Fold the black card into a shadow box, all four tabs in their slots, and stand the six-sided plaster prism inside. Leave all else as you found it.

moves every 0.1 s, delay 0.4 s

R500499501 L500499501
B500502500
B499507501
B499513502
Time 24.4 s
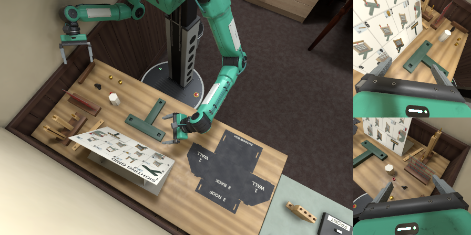C569 R378726411504568427406478474110e439729505 L484746329426567505499491600110e569717407

R502499501 B498520504
B497527505
B496534506
B496539506
B496545507
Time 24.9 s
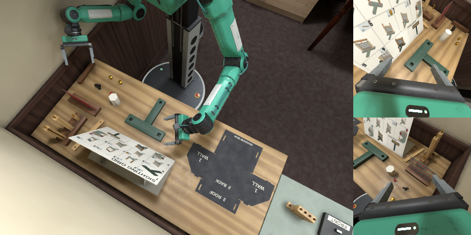C569 R381726409504568427406478474110e441729503 L487746327426568505499491600110e572717405

B495550509
B494555510
B494559510
B494563510
L501499501 B493566511
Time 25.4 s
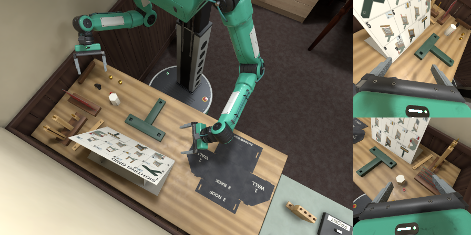C569 R400726395506568427407478471110e457729492 L508746315426567503496491600110e589717397

B492569512
B493571513
B493572513
B492573512
B492573512
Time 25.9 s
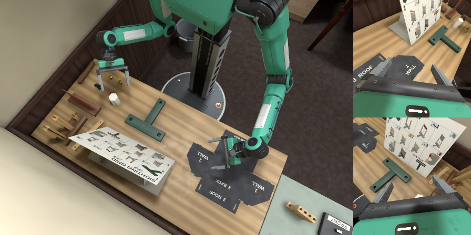C569 R432727373509568428408478468110e483729473 L542746298426567501492491599110e619717383

B493571512
B493570512
B492568512
B493566512
B493563511
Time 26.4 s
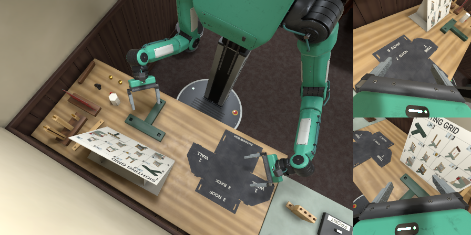C569 R469726349512568428410478464110e516729452 L583746279426567497488491599110e656717368

B494559510
B494555509
B495549508
B496544507
B497538507
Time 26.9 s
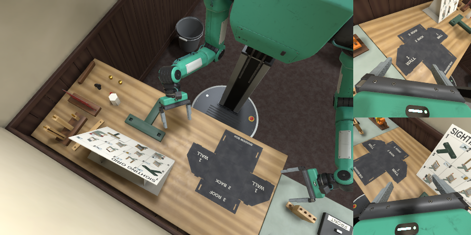C569 R505726329515569429411478460110e547729433 L622746264426567494484491598110e691717355

B497532506
B497526505
B498520503
B499513502
hold
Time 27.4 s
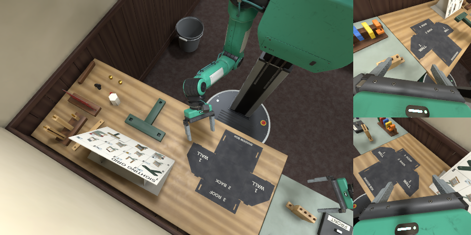C569 R529726316517569429412478457110e570729421 L648746255426567492481491598110e716717347

hold
hold
hold
hold
hold
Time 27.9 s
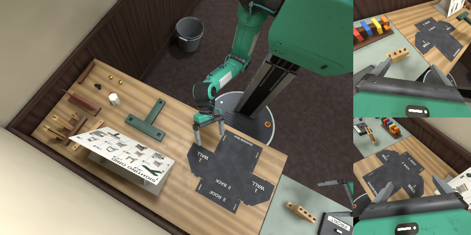C569 R537726312518569429413478456110e578729417 L656746252427567491480491598110e725717345

hold
hold
hold
R500501502499493505500 L497498504495508499500
R500503503498485510500 L494498507489516498500
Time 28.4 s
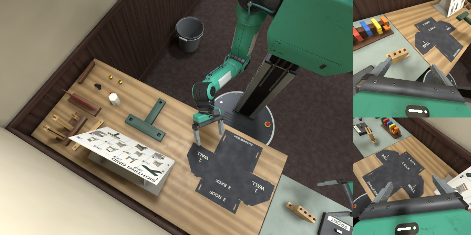C569 R537726312518568429413478456110e578729417 L656746252427567491480491597110e725717345

R499505503497479513500 L493499508486521497500
R499506504496477514500 L492499509484524497500
R500506505495476514500 L492498509484525498500
R500506505495476514500 L493498509484525498500
R500506505495476514500 L494499508484524499500
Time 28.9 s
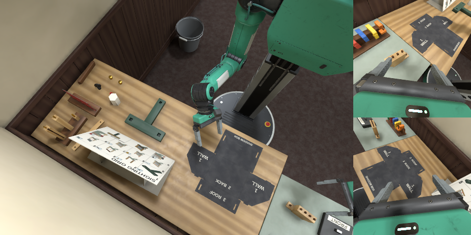C569 R537727313521569431422469445110e574729419 L654746253427568496495501600110e726716343

R499507505495476514500 L494498507484524499500
R499507505495476514500 L494499506485525500500
R499507504494476514500 L493499506485525500500
R499507504494476513500 L494499506485525500500
R498507505494477513500 L495499506485525500500
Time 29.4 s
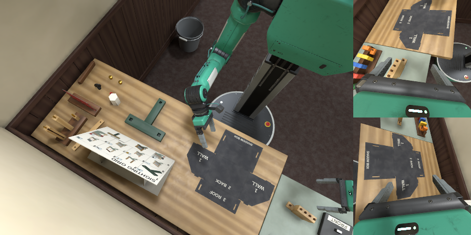C569 R537731314533570437464448423110e556728426 L650746257430571507539529587110e730712337

R498507505494477514500 L495499506485526500500
R498507505494477514500 L495500507485526500500
R498508505494477514500 L495500506486525500500
R498508505493476515500 L496500506486525500500
R498508505494476515500 L496500506486526500500
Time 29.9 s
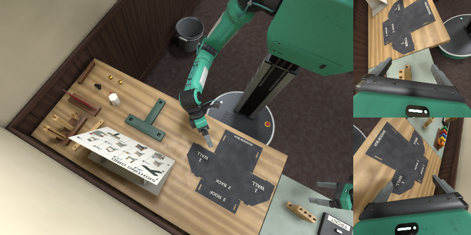C569 R536736316541573445513436424110e540725430 L647746260437575518572548550110e731709329

R498508505494477515500 L496500507486526500500
R497508505494477514500 L497500506485525499500
R497507505494477514500 L497500505485525499500
R497507505494477515500 L496500505485525500500
R498508505494477515500e485492498 L496500504485525500500
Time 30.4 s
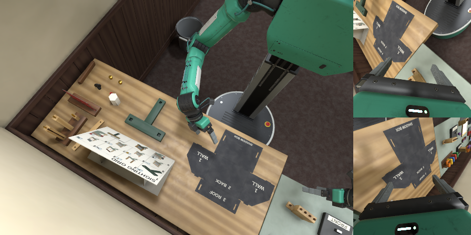C569 R535740318543579455559438448110e527719432 L645746263448581525584555497110e732705321

R498508504494477515500e487493497 L495500504485525499500
R497507504494477515500 L495499503485525499500
R496507503494477515500 L495500502485525500500
R496507504495477514500 L494500502485525500500
R497507503495476514500 L494500503485525499500
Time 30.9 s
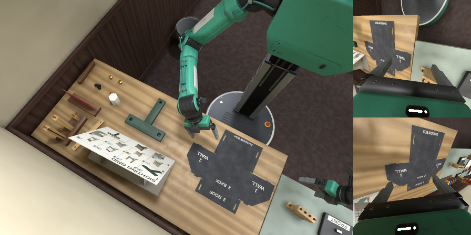C569 R533745320538585463588455487110e517714432 L642747265460589523571546446110e733702315

R497507502495476515500 L494499502485525499500
R497508502495477515500 L494500501486526499500
R497507502494477515500 L493501501486526498500
R496507502495477515500 L493503502486525498500e495499494
R496507502495477515500 L493504502486525498500
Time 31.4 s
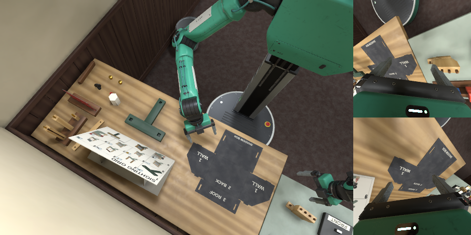C569 R532749321530590469593480532110e509709431 L639747265471595513536524410110e733698310

R496507501495477515500 L493506502486525497500
R497507501496477515500 L493507501486525497500
R497506500496478516500 L492507501486525496500
R497507500496478516500 L492508501486526496500
R497506499496478516500 L491509501485525496500
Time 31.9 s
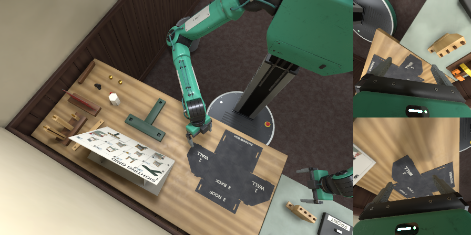C569 R530754322518594470572509569110e503704430 L636749265478598501490498401110e732697306

R498506499497478517500 L491510501485525496500
R498505499497478517500 L490510501485525496500
R498505498497478517500 L489510501485524496500
R499505498497478517500e498498497 L488510501484524496500
R499505497498478517500 L487510502484524496500
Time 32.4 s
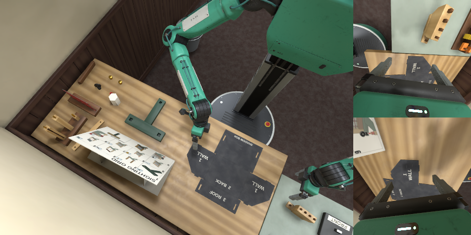C569 R528758321503594467532531590110e499701428 L631754266482597484445477420110e730695303

R499505497498478518500 L486509502484524495500
R499505496499479518500 L485509501484523494500
R500505496499479518500 L485508501483523494500
R500504495499479519500 L485507502483523493500
R500504496499480519500 L484506502484523492500
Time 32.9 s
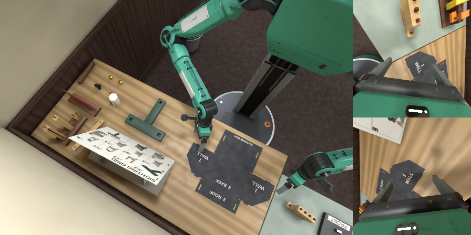C569 R527761320489591460482538591110e497699426 L624760266478591466415465461110e727696301

R501504495500480519500 L483506502484522491500
R502504494500480519500 L484505503484522489500
R502504494500481519500 L485503505485522488500
R502503495500483518500 L487501507487520489500
R503502496500485516500 L489500507489517491500
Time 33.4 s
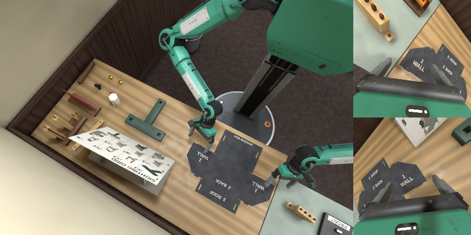C569 R526764317476584451438525574110e495698423 L616764266472582450404474511110e722698299

R502500498500491509500 L494500505493510495500
R501500499500497503500 L498500503497504498500
hold
R501499501
hold
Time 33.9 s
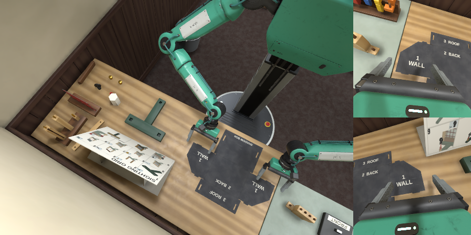C569 R528766314468575442413501550110e495698419 L608766268467575442412499548110e716699296

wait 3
R501499501 L501498501
hold
hold
R501499501 L501499501
hold
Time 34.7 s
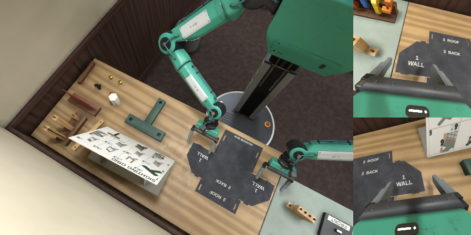C569 R527766314467574442413500549110e495697419 L608766269467574442413500549110e716699296

hold
R501509497499500499500 L499508497501500501500
R501519493499500498500 L497518493501500502500
R502527489498500497500 L495526490502500503500
R501528488498500497500 L495527489502500503500
R501524491 L497523492501500502500
R500517496 L498516497
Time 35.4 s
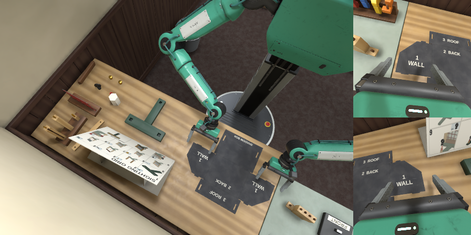C569 R528767313468574441413501549110e495698418 L608767268467574442413500549110e716699296

R501510500 L500509500
R500504501
L501501501
hold
hold
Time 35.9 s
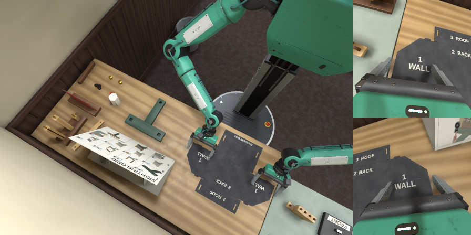C569 R528780308471574440413505549110e500703415 L606779264464574444413495549110e712702297

R502500500 L498500502
R504499499 L497498503501501501500
R506499498 L495498504
R506499498499500499500 L495498503
R504498499 L497497502
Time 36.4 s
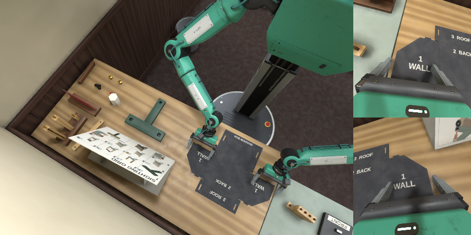C569 R528781308470574440413504549110e501703414 L606780264464574443413496549110e711703298

R503495499 L498495502
R504488499 L498488503
R504481499 L497481503
R506477499 L495477504
R507476497 L494477505
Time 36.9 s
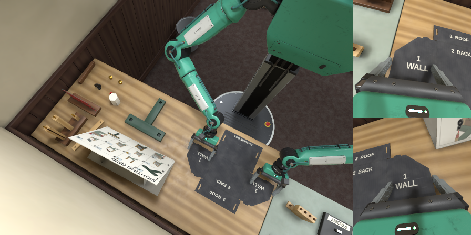C569 R529781308470574440413505550110e502704414 L605780264464574444413495550110e710703298

R508477496 L492477506
R510477495 L491477506
R511478495 L489478507
R513478494 L488479508
R514479493 L487480510
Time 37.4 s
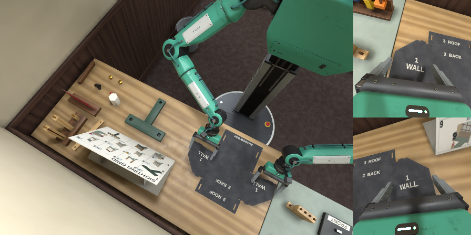C569 R531771307469574440413504550110e499702414 L603770265464574444413496549110e712701295

R513481493 L487482509
R507487497 L494488505
R498493501501499498500 L501494500502501500500
R491500503511499492500 L508500495512501494500
R488505504522499486500 L510505492522501488500
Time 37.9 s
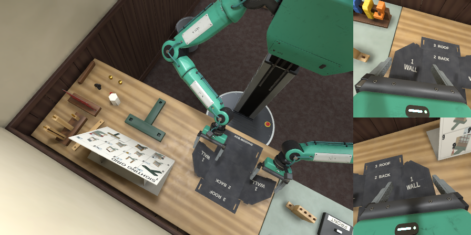C569 R536760304469574440414504550110e498701411 L599759268464574443413496549110e710699293

R489509503527498484500 L508508491527501484500
R492510503528498483500 L506509494529501483500e477488480
R496509506528498483500 L507509499529502484500
R498508511528498483500 L510509504529502484500
R501507514529498483500 L512507506528502484500
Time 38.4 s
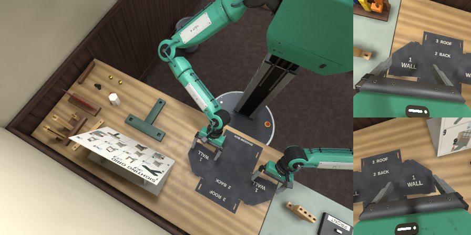C569 R533760305481588457413505550110e495697406 L601759266473588461413495550110e708695288

R501506514529498483500 L512505507528501483500
R499505509528498483500 L509505503528501483500
R497505504526498484500 L505505499526501485500
R498502501516499490500 L502502499517501491500
R500500501506500497500
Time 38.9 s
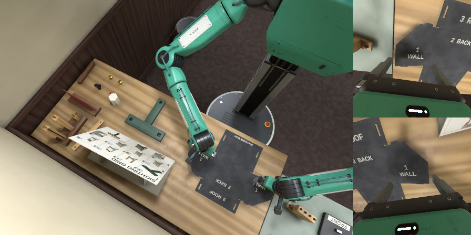C569 R530765309510599508413505550110e493691392 L605764266501599512413495550110e695690279

hold
hold
hold
hold
hold
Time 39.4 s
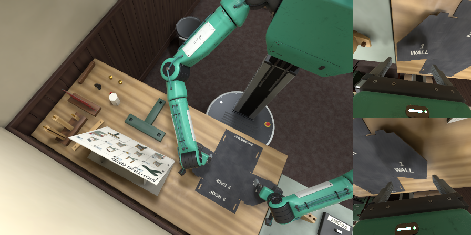C569 R529767310527589537413505550110e499691378 L607766265518589542413494550110e680690277

R500499501
R500510500 L500510500
R500531498 L497531499
R502535497 L494535500
R503519497 L493519502
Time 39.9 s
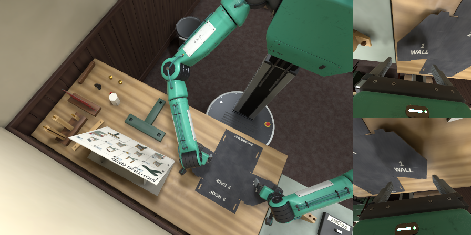C569 R529767310526589537413505550110e499691378 L607766266518589542413495550110e680691277

R506495497 L493495504499500499500
R510476496500500501500 L492477507
R513466495501500502500 L489466509499501498500
R516465492501500502500 L485465511499500498500
R518468490501500502500 L482468512499500498500
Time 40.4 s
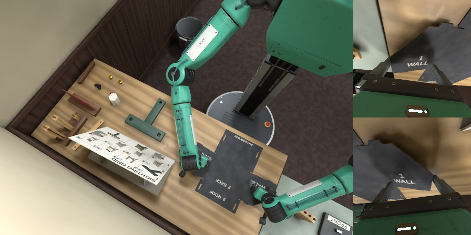C569 R530778309527589537413505550110e505695375 L604777265519589542413495550110e673694280

R521471489501500502500 L480471513499500498500
R524476488501500501491 L477475514499500499491
R525481486 L476482516
R521490489500501500460 L481491513500500500460
R511500495500500500460 L490500507500500500460
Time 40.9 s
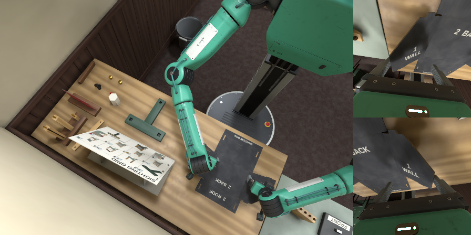C569 R537762305523589539413501550110e503691372 L597761270522589540413499550110e672691278

R503506499500500500460 L497507502500500500460
R501508499500500500466 L499508501500500500466
R501507500500500500475 L500506501500500500475
R500504501 L501504500
R501501501
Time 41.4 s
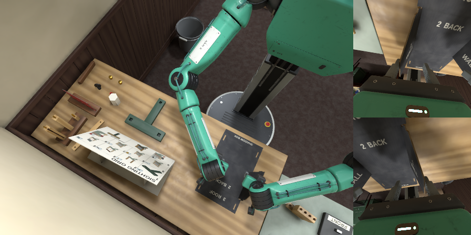C569 R546757299522589539413500550052e507690365 L588756275523589539413501550052e664690278

hold
R501500501500500500483 L501499501500500501483
hold
R500499501 L500499501500500500500
L500499501
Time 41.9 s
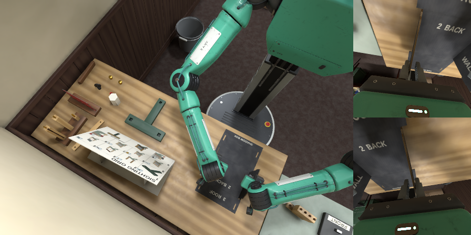C569 R547759299522589539413500550017e509691365 L588758275523589539413501550017e663691279

hold
hold
R502498504497500502500 L503498503497500502500
R504496507493500504500 L505496507493500504500
R506495511489500507500 L507495511488500506500
R508495513486500509500 L508495513486500508500
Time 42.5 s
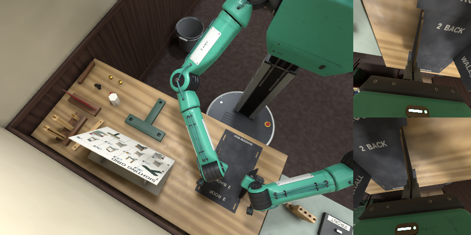C569 R546759299523589539413500550002e509691365 L587758275523589539413500550002e663691279

R508495515485501510500 L509495514484500509500
R508496515484500510500 L509496515484500509500
R508498514484500509500 L509498514484500509500e524500500
R508499514485500509500 L509499514484500508500
R508500515485501510500 L509500515484500508500
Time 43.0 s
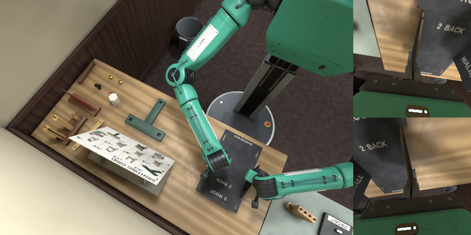C569 R549758303515596525413500550002e503692373 L590757279514596525413500550002e674692278

R508501515485501510500 L509501515484500509500
R508503515484500510500 L509503514484501509500
R508504514484500510500 L509504514484500509500
R508505514485501509500 L509505514485500508500
R508506514485501509500 L509506514485500508500
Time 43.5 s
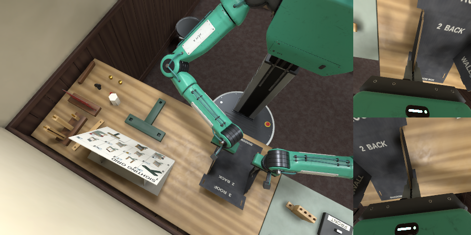C569 R553757310498600496413500550002e498694386 L594756286498600496413500550002e688693280

R507508513485501510500 L509508513485500508500
R507509513485501510500 L508509513484500509500
R506510512484501509500 L508510512484500508500
R506510512485500509500 L508511511485500508500
R505511510485501509500 L507511510485500508500
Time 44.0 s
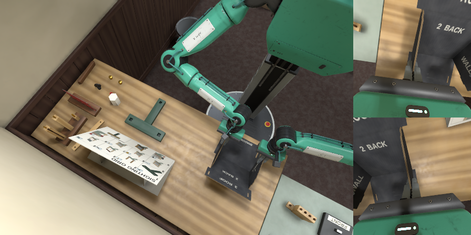C569 R557759317482593467413500550002e498698396 L598757293481593467413500550002e697697285

R505512510485501510500 L507512510484499508500
R505513509485501510500 L506513509484499508500
R505513509485501509500 L506513508485499508500
R503511507488501507500 L504511506488499507500
R502508505492501505500 L503508505491500505500
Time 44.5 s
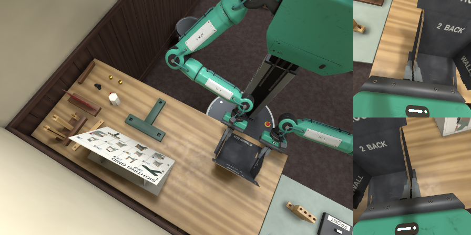C569 R561763324468575442413501550002e503704405 L602762300466575443414500551002e704703294

R501504502496501503500 L502504502
hold
L501500500500499500500
hold
hold
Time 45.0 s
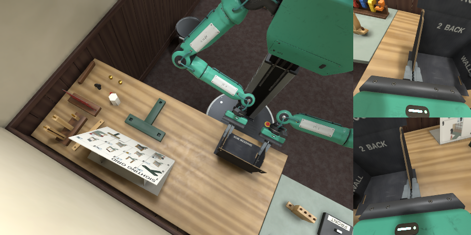C569 R563769328458553426413500549002e509710410 L604768304457553427414500550002e705709302

R501500502499501500500 L500500500499499500500
R502501503498501501500 L500501501498499500500
L500501501
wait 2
R501500501 L500500500500500500500
R501500501499500500500 L500500500499500501500
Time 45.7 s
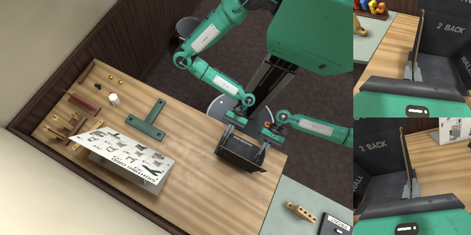C569 R564770328457551425413500550002e510711411 L604769304457551426414500550002e705709303

hold
R501500501
L500499501500499500500
hold
R501500501500500500500
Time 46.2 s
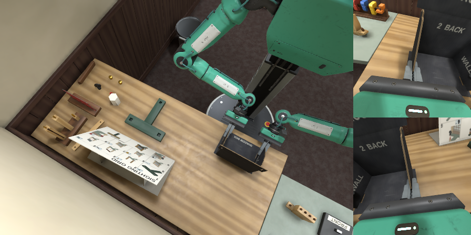C569 R564770328457550425413500550002e511711411 L604769304456550425414500551002e705710303

hold
hold
R501500501499500500500 L500500501499500500500
R501501502498500501500 L500501501498500501500
R501502502498500501500 L501502502498500501500
R501502502498500501500 L501502502498500501500
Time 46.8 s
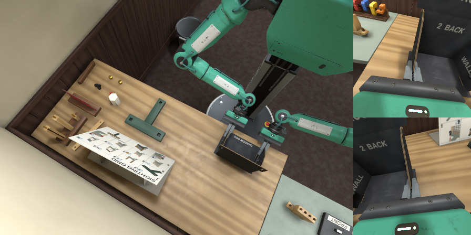C569 R564770328457550425413500550002e511711411 L604769304457550425413500550002e705710304

R501504501498500501500 L501504502498500501500
R501506501498500501500 L501505501498500501500
L501505501
R501506500
hold
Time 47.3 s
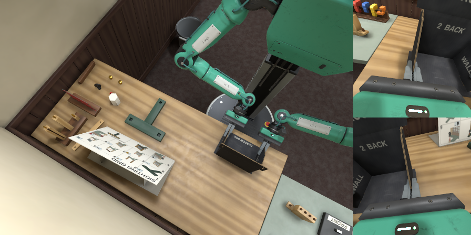C569 R564771329456546423413500550002e512712411 L604770304456546423414500550002e704711304

hold
R500502501500500500531 L500502502
R501498504500500500532 L500500502
R506488511
R511477517500500499511
R514466513502500498500
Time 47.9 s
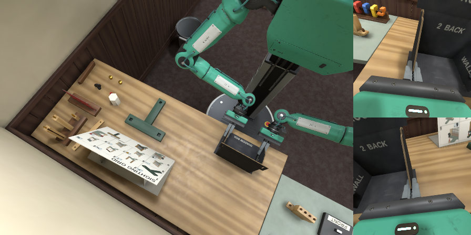C569 R564771329455545422413500550002e512712411 L604770304455545423413500550002e704711305

R513458501504500498504e497496494
R510455485506500497500e498496482
R507457473507501496504e500497474
R507458468508501495500
R507458469508500495505
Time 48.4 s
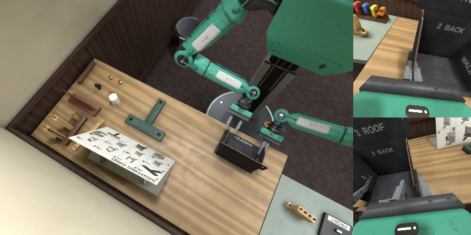C569 R569761334457548424413501550042e511712414 L604770305455545423414500550002e704711305

R506458470508500495500
R505458469507500495503
R502462466507500496500
R497469462506500497500
R488484458504500498500
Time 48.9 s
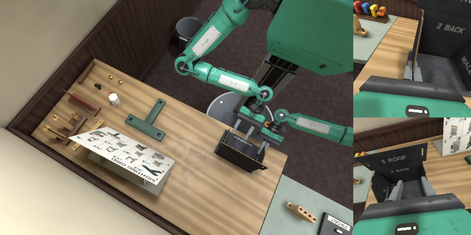C569 R572738319460561432414500550051e512711401 L604770305455545423414500550002e704711305

R482500461502500498500
R490513483
R504518509
R515520525
R517523529
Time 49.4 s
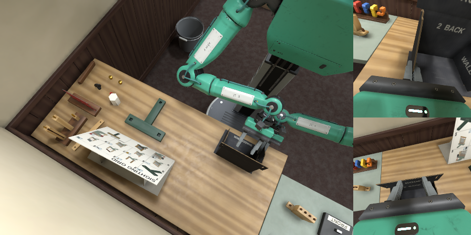C569 R570724298464571439414500551054e515707382 L604770305455545423414500550002e704711305

R515528525
R511530520
R507529513
R504524508
R502516504
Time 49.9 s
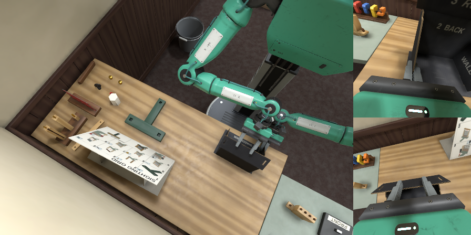C569 R574733304464571439414500550054e516709386 L604770305455545423414500550002e704711305

R501510503
R501507503
hold
hold
R501508503
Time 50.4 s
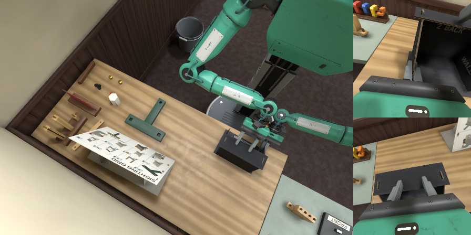C569 R576743308464570439414500551054e518712391 L604770305455545423414500550002e704711305

R501509503
hold
hold
hold
R495496504 L500499501500499500533
R489483507501501499503 L500498502
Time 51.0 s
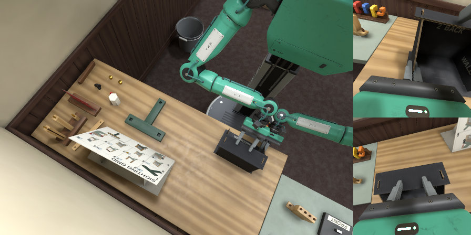C569 R577743308464570438414500550054e518712391 L604770305455545423414500550002e704711305

R474478513500505500500 L499497502500500500500
R461484522500508500503
R453492526499510500500 L502497504
R450497527499511500503 L503496506
R449499526500511501500 L503496506
R450500525500511501503 L504496506
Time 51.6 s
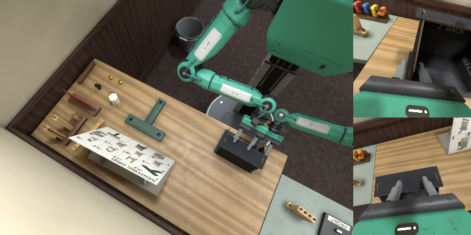C569 R571738310462571440415500553057e514711393 L604770305456545423413500550035e704711305

R451500525500512501500 L505495508
R450500526500512501500 L506494509
R450499526499511501500 L506493510
R450500526499511500505 L506493510
R451500526500511500500 L506494510
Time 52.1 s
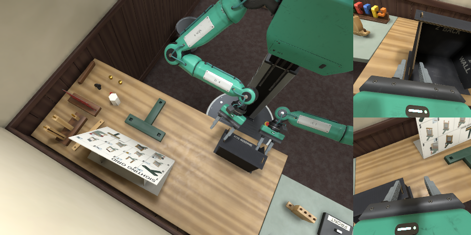C569 R545736323451570448427500568066e500703411 L605768307455545423413500550035e705711306

R451500526500511501500 L507494509
R451500525500511501500 L509493508
R451502525500510501504 L510492507
R451504526500510501500 L512492504
R452505526500510501500 L513493501
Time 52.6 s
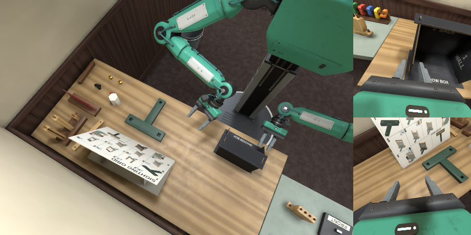C569 R517737337441570459443500582071e489690428 L608765312455545423413500550035e707711308

R452506525500510500500 L513494499
R452507525499510500500 L514495496e509492493
R453508525499509501500 L514495495
R453510525500509501503 L514495494
R453511525500509500500 L514495494
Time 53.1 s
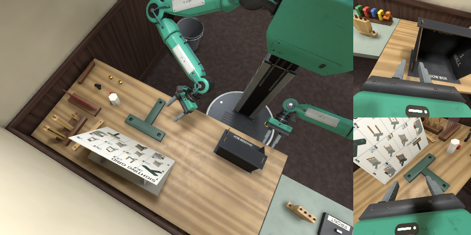C569 R490739350433569471459499591075e482674442 L613761315455545423413500550035e712710308

R454511524500509500500 L514495494
R454512525500508501500 L514495494
R454513525500508501500 L513495494
R454512525500508500500 L513495494
R454512524500509500500 L513495494
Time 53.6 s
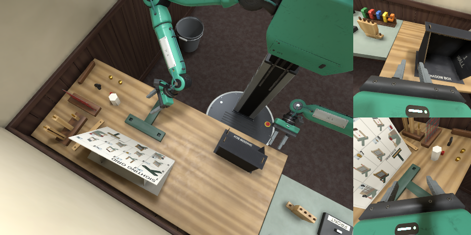C569 R464744362429568482475500597078e480662450 L620759312455545423413500550035e718705305

R454512524500509501500 L513496495
R455512524500508501500 L512496495
R461510521500507500500 L510497496
R471507516499506500500e498502494 L509497497
R484504509 L508497498
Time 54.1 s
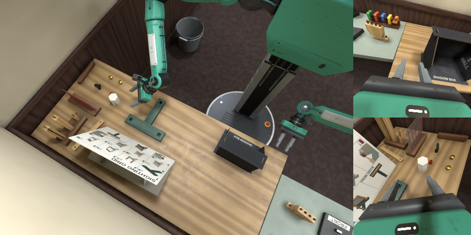C569 R438751375427568493491500600078e479658453 L626757309455545423413500550035e724700303

L506498498
L504499498
hold
hold
hold
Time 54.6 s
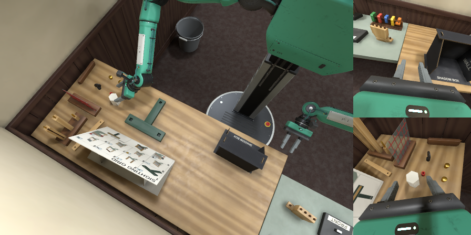C569 R420757384426567501502501600078e479659451 L631755307456545423413500550035e729696303

hold
hold
R502498500
hold
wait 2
R498508500500500500495
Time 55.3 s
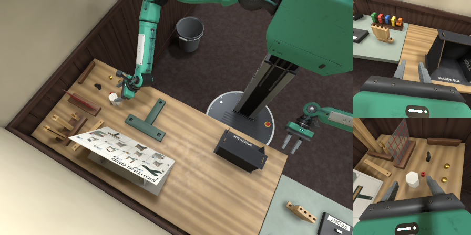C569 R420757384426567501502501600078e479659451 L632755306456545423413500550035e729695302

R495518500500501500489
R492526499
R489527499
R488525500
R487520501
R487516501
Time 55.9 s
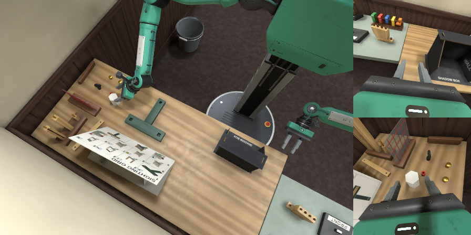C569 R419761384426567502503501600067e479662450 L632755306455545423413500550035e729695302

R489513501500500501497
R494507501500500500497
R498501501500500500500
R501498500
R502498500500500500471
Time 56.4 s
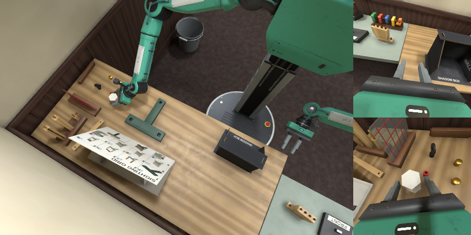C569 R411774384426567502503500600067e482673444 L632755306456545423413500550035e729695302

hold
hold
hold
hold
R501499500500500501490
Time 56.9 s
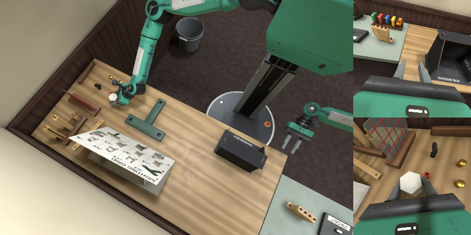C569 R409776384426567502503500600044e482674442 L632755306456545423413500550035e729695302

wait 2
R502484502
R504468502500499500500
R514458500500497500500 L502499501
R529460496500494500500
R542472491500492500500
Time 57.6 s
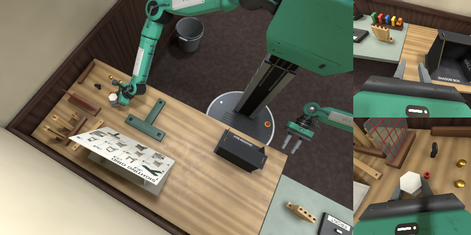C569 R410775384426567502503500600043e482675442 L632755306456545423413500550035e729695302

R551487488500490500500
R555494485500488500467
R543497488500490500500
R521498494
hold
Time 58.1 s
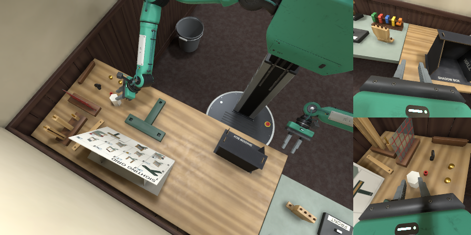C569 R423758382426567495494500600033e479660451 L632755306456545423413500550035e730695302

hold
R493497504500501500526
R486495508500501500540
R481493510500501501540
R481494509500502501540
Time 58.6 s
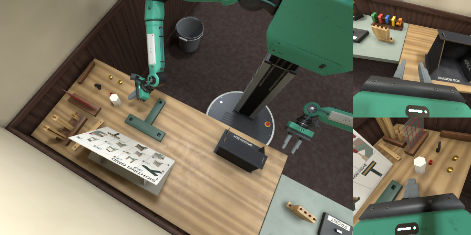C569 R437758378427567487483500599000e479658454 L632755306455545423413500550035e730695302

R482494509500502500535
R484495508500501500516
R490496506
hold
R501498501
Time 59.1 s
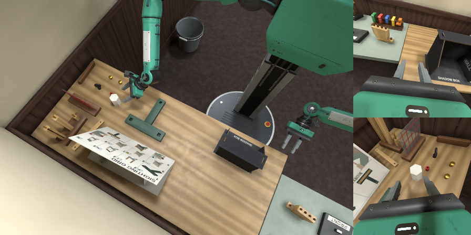C569 R428756382426567489485500599074e479656455 L632755306455545423413500550035e730695302

hold
hold
R495509501500501500494
R489520501500502500488
R485528500
R483529499500501500500
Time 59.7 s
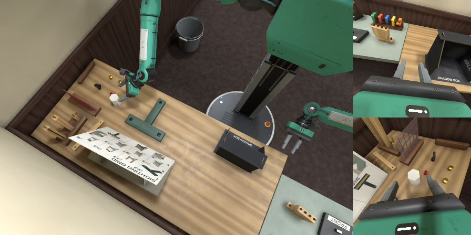C569 R424755383426567489486500599080e479654455 L632755306456545423413500550035e730695302

R483527499
R484522499
R485518499
R487515499500501500497
R493508500
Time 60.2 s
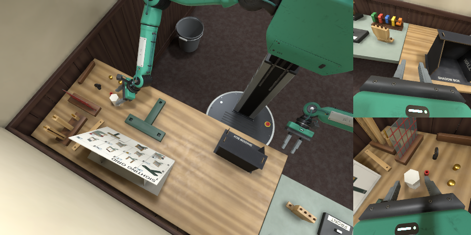C569 R417767383426567491488500599068e480663451 L632755306456545423413500550035e730695302

R498502500
hold
R502498500500500501471
hold
hold
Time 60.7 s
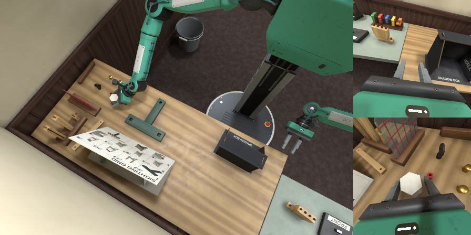C569 R410776383426567492489500599065e482673445 L632755306456545423413500550035e730695302

hold
hold
R501499500500500500490
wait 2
R502484502
R505468502500499500500
R515458500500497500500
R528460496500495500500
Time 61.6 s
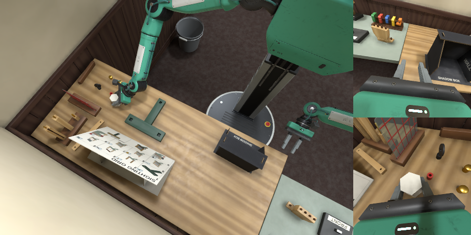C569 R410775383426567492489500599043e482673445 L632755306455545423413500550035e730695302

R541472492500493500500
R551486488500491500500
R555494485499490501500
R556495485500489501500
R556495485500489500500
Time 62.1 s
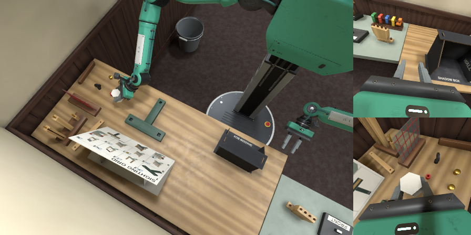C569 R418760382427567488484500599043e479660452 L632755306456545423413500550035e730695302

R556495486500490500500
R555495486500490500500
R556496486500490500500
R556496485500490500500
R556496485500490500500
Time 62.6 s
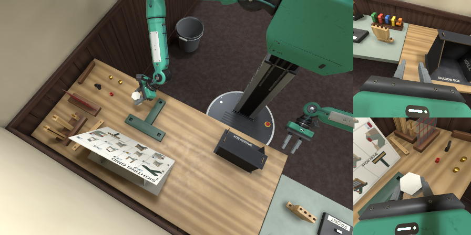C569 R447757374430567474465500594043e480656456 L632755306456545423413500550035e730695302

R555495486500489500500
R556496486499489500500e504517494
R555495486499490500500
R556495486500490500500
R556496487500490500500
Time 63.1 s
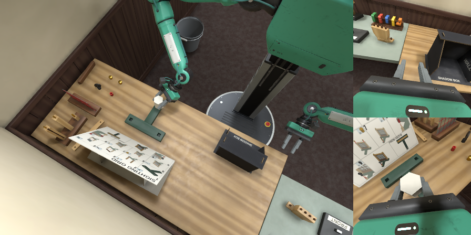C569 R477755367436567462449500586043e481662456 L632755306456545423413500550035e730695302

R556496486500490500500
R556496486500490500500
R555496486500490500500
R556496487500489500500
R556496486500490500500
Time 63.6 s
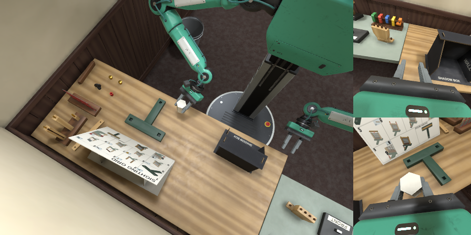C569 R506753360445567450433500575043e485673453 L632755306455545423413500550035e730695302

R556496485500491500500
R555497484500491500500e523534478
R554498482500492500500e525534475
R553499480500494500500e530535472
R552500478499496500500
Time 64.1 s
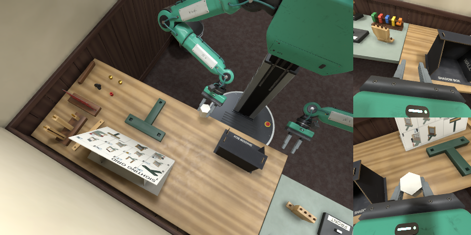C569 R536751352455567441421500561043e494690447 L632755306456545423413500550035e730695302

R551501476500497500500
R550502474500498500500
R547503473
R543508471
R536513470
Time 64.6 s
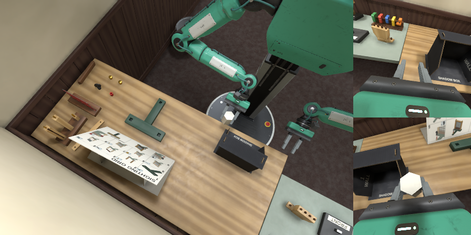C569 R564751342461567436414500552043e509709434 L632755306456545423413500550035e729695302

R521521470
R506527473
R496528478
R492525484
R493514492
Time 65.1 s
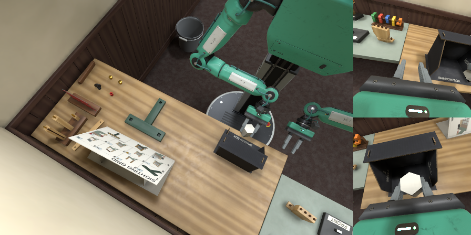C569 R587756326462567436414499551043e531722417 L632755306455545423413500550035e730695302

R497504498
R499500501
hold
hold
hold
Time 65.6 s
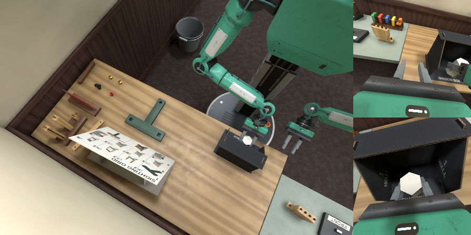C569 R585768317462567436414500551043e535723410 L632755306455545423413500550035e730695302

hold
hold
R499499502
R498499503
R499499502
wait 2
R493504492
R487508483
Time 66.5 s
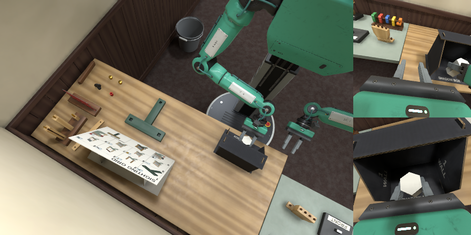C569 R585768317462567436414500551043e534723411 L632755306455545423413500550035e730695302

R483511478
R484511478
R489512485
R495511494
R498506499
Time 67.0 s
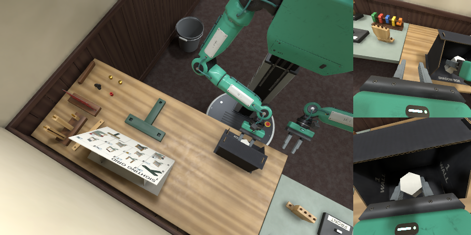C569 R582770312462567436414500551043e533723409 L632755306455545423413500550035e730695302

hold
hold
hold
R499504501500500500526
hold
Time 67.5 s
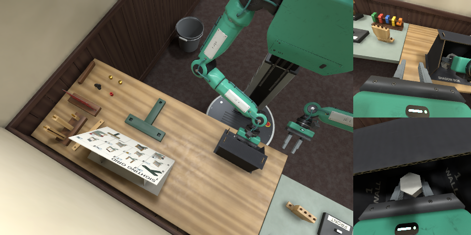C569 R578775306462567436414500551043e533722405 L632755306455545423413500550035e730695302

hold
hold
R501497504
R505491511
R511484520
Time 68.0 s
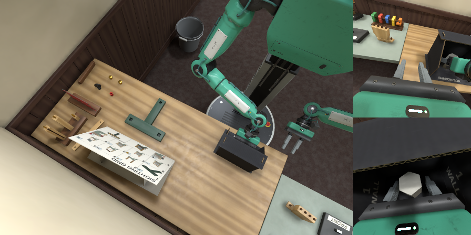C569 R577776306462567436414500551069e533722405 L632755306455545423413500550035e729695302

R517478529
R520474535e502502515
R521471536
R520472535
R518476530
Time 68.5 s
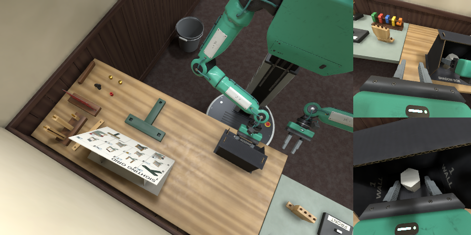C569 R581771311463567436414500551069e533723407 L632755306455545423413500550035e730695302

R514482525
R508490514
R502496505
hold
hold
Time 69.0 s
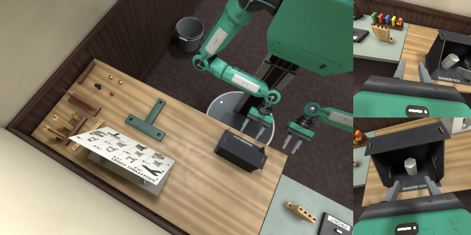C569 R591758329463567436414500551069e535724416 L632755306455545423413500550035e730695302

hold
hold
hold
hold
hold
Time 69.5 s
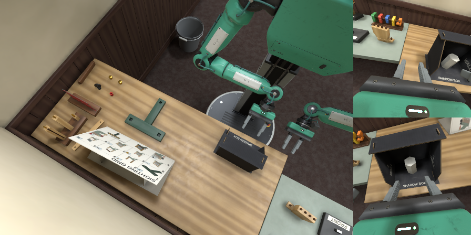C569 R592756331462567436414500551069e536724417 L632755306455545423413500550035e730695302

hold
hold
hold
hold
hold
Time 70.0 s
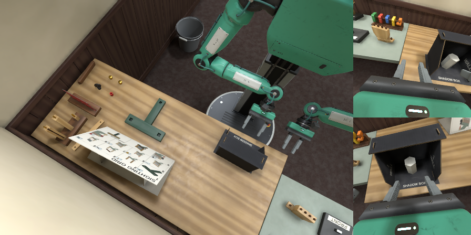C569 R592756331462567436414500551069e536724417 L632755306455545423413500550035e730695302

hold
hold
hold
hold
hold
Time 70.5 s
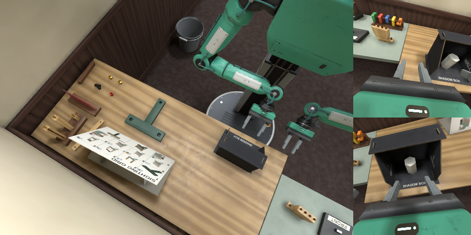C569 R592756331462567436414500551069e536724417 L632755306455545423413500550035e730695302

done
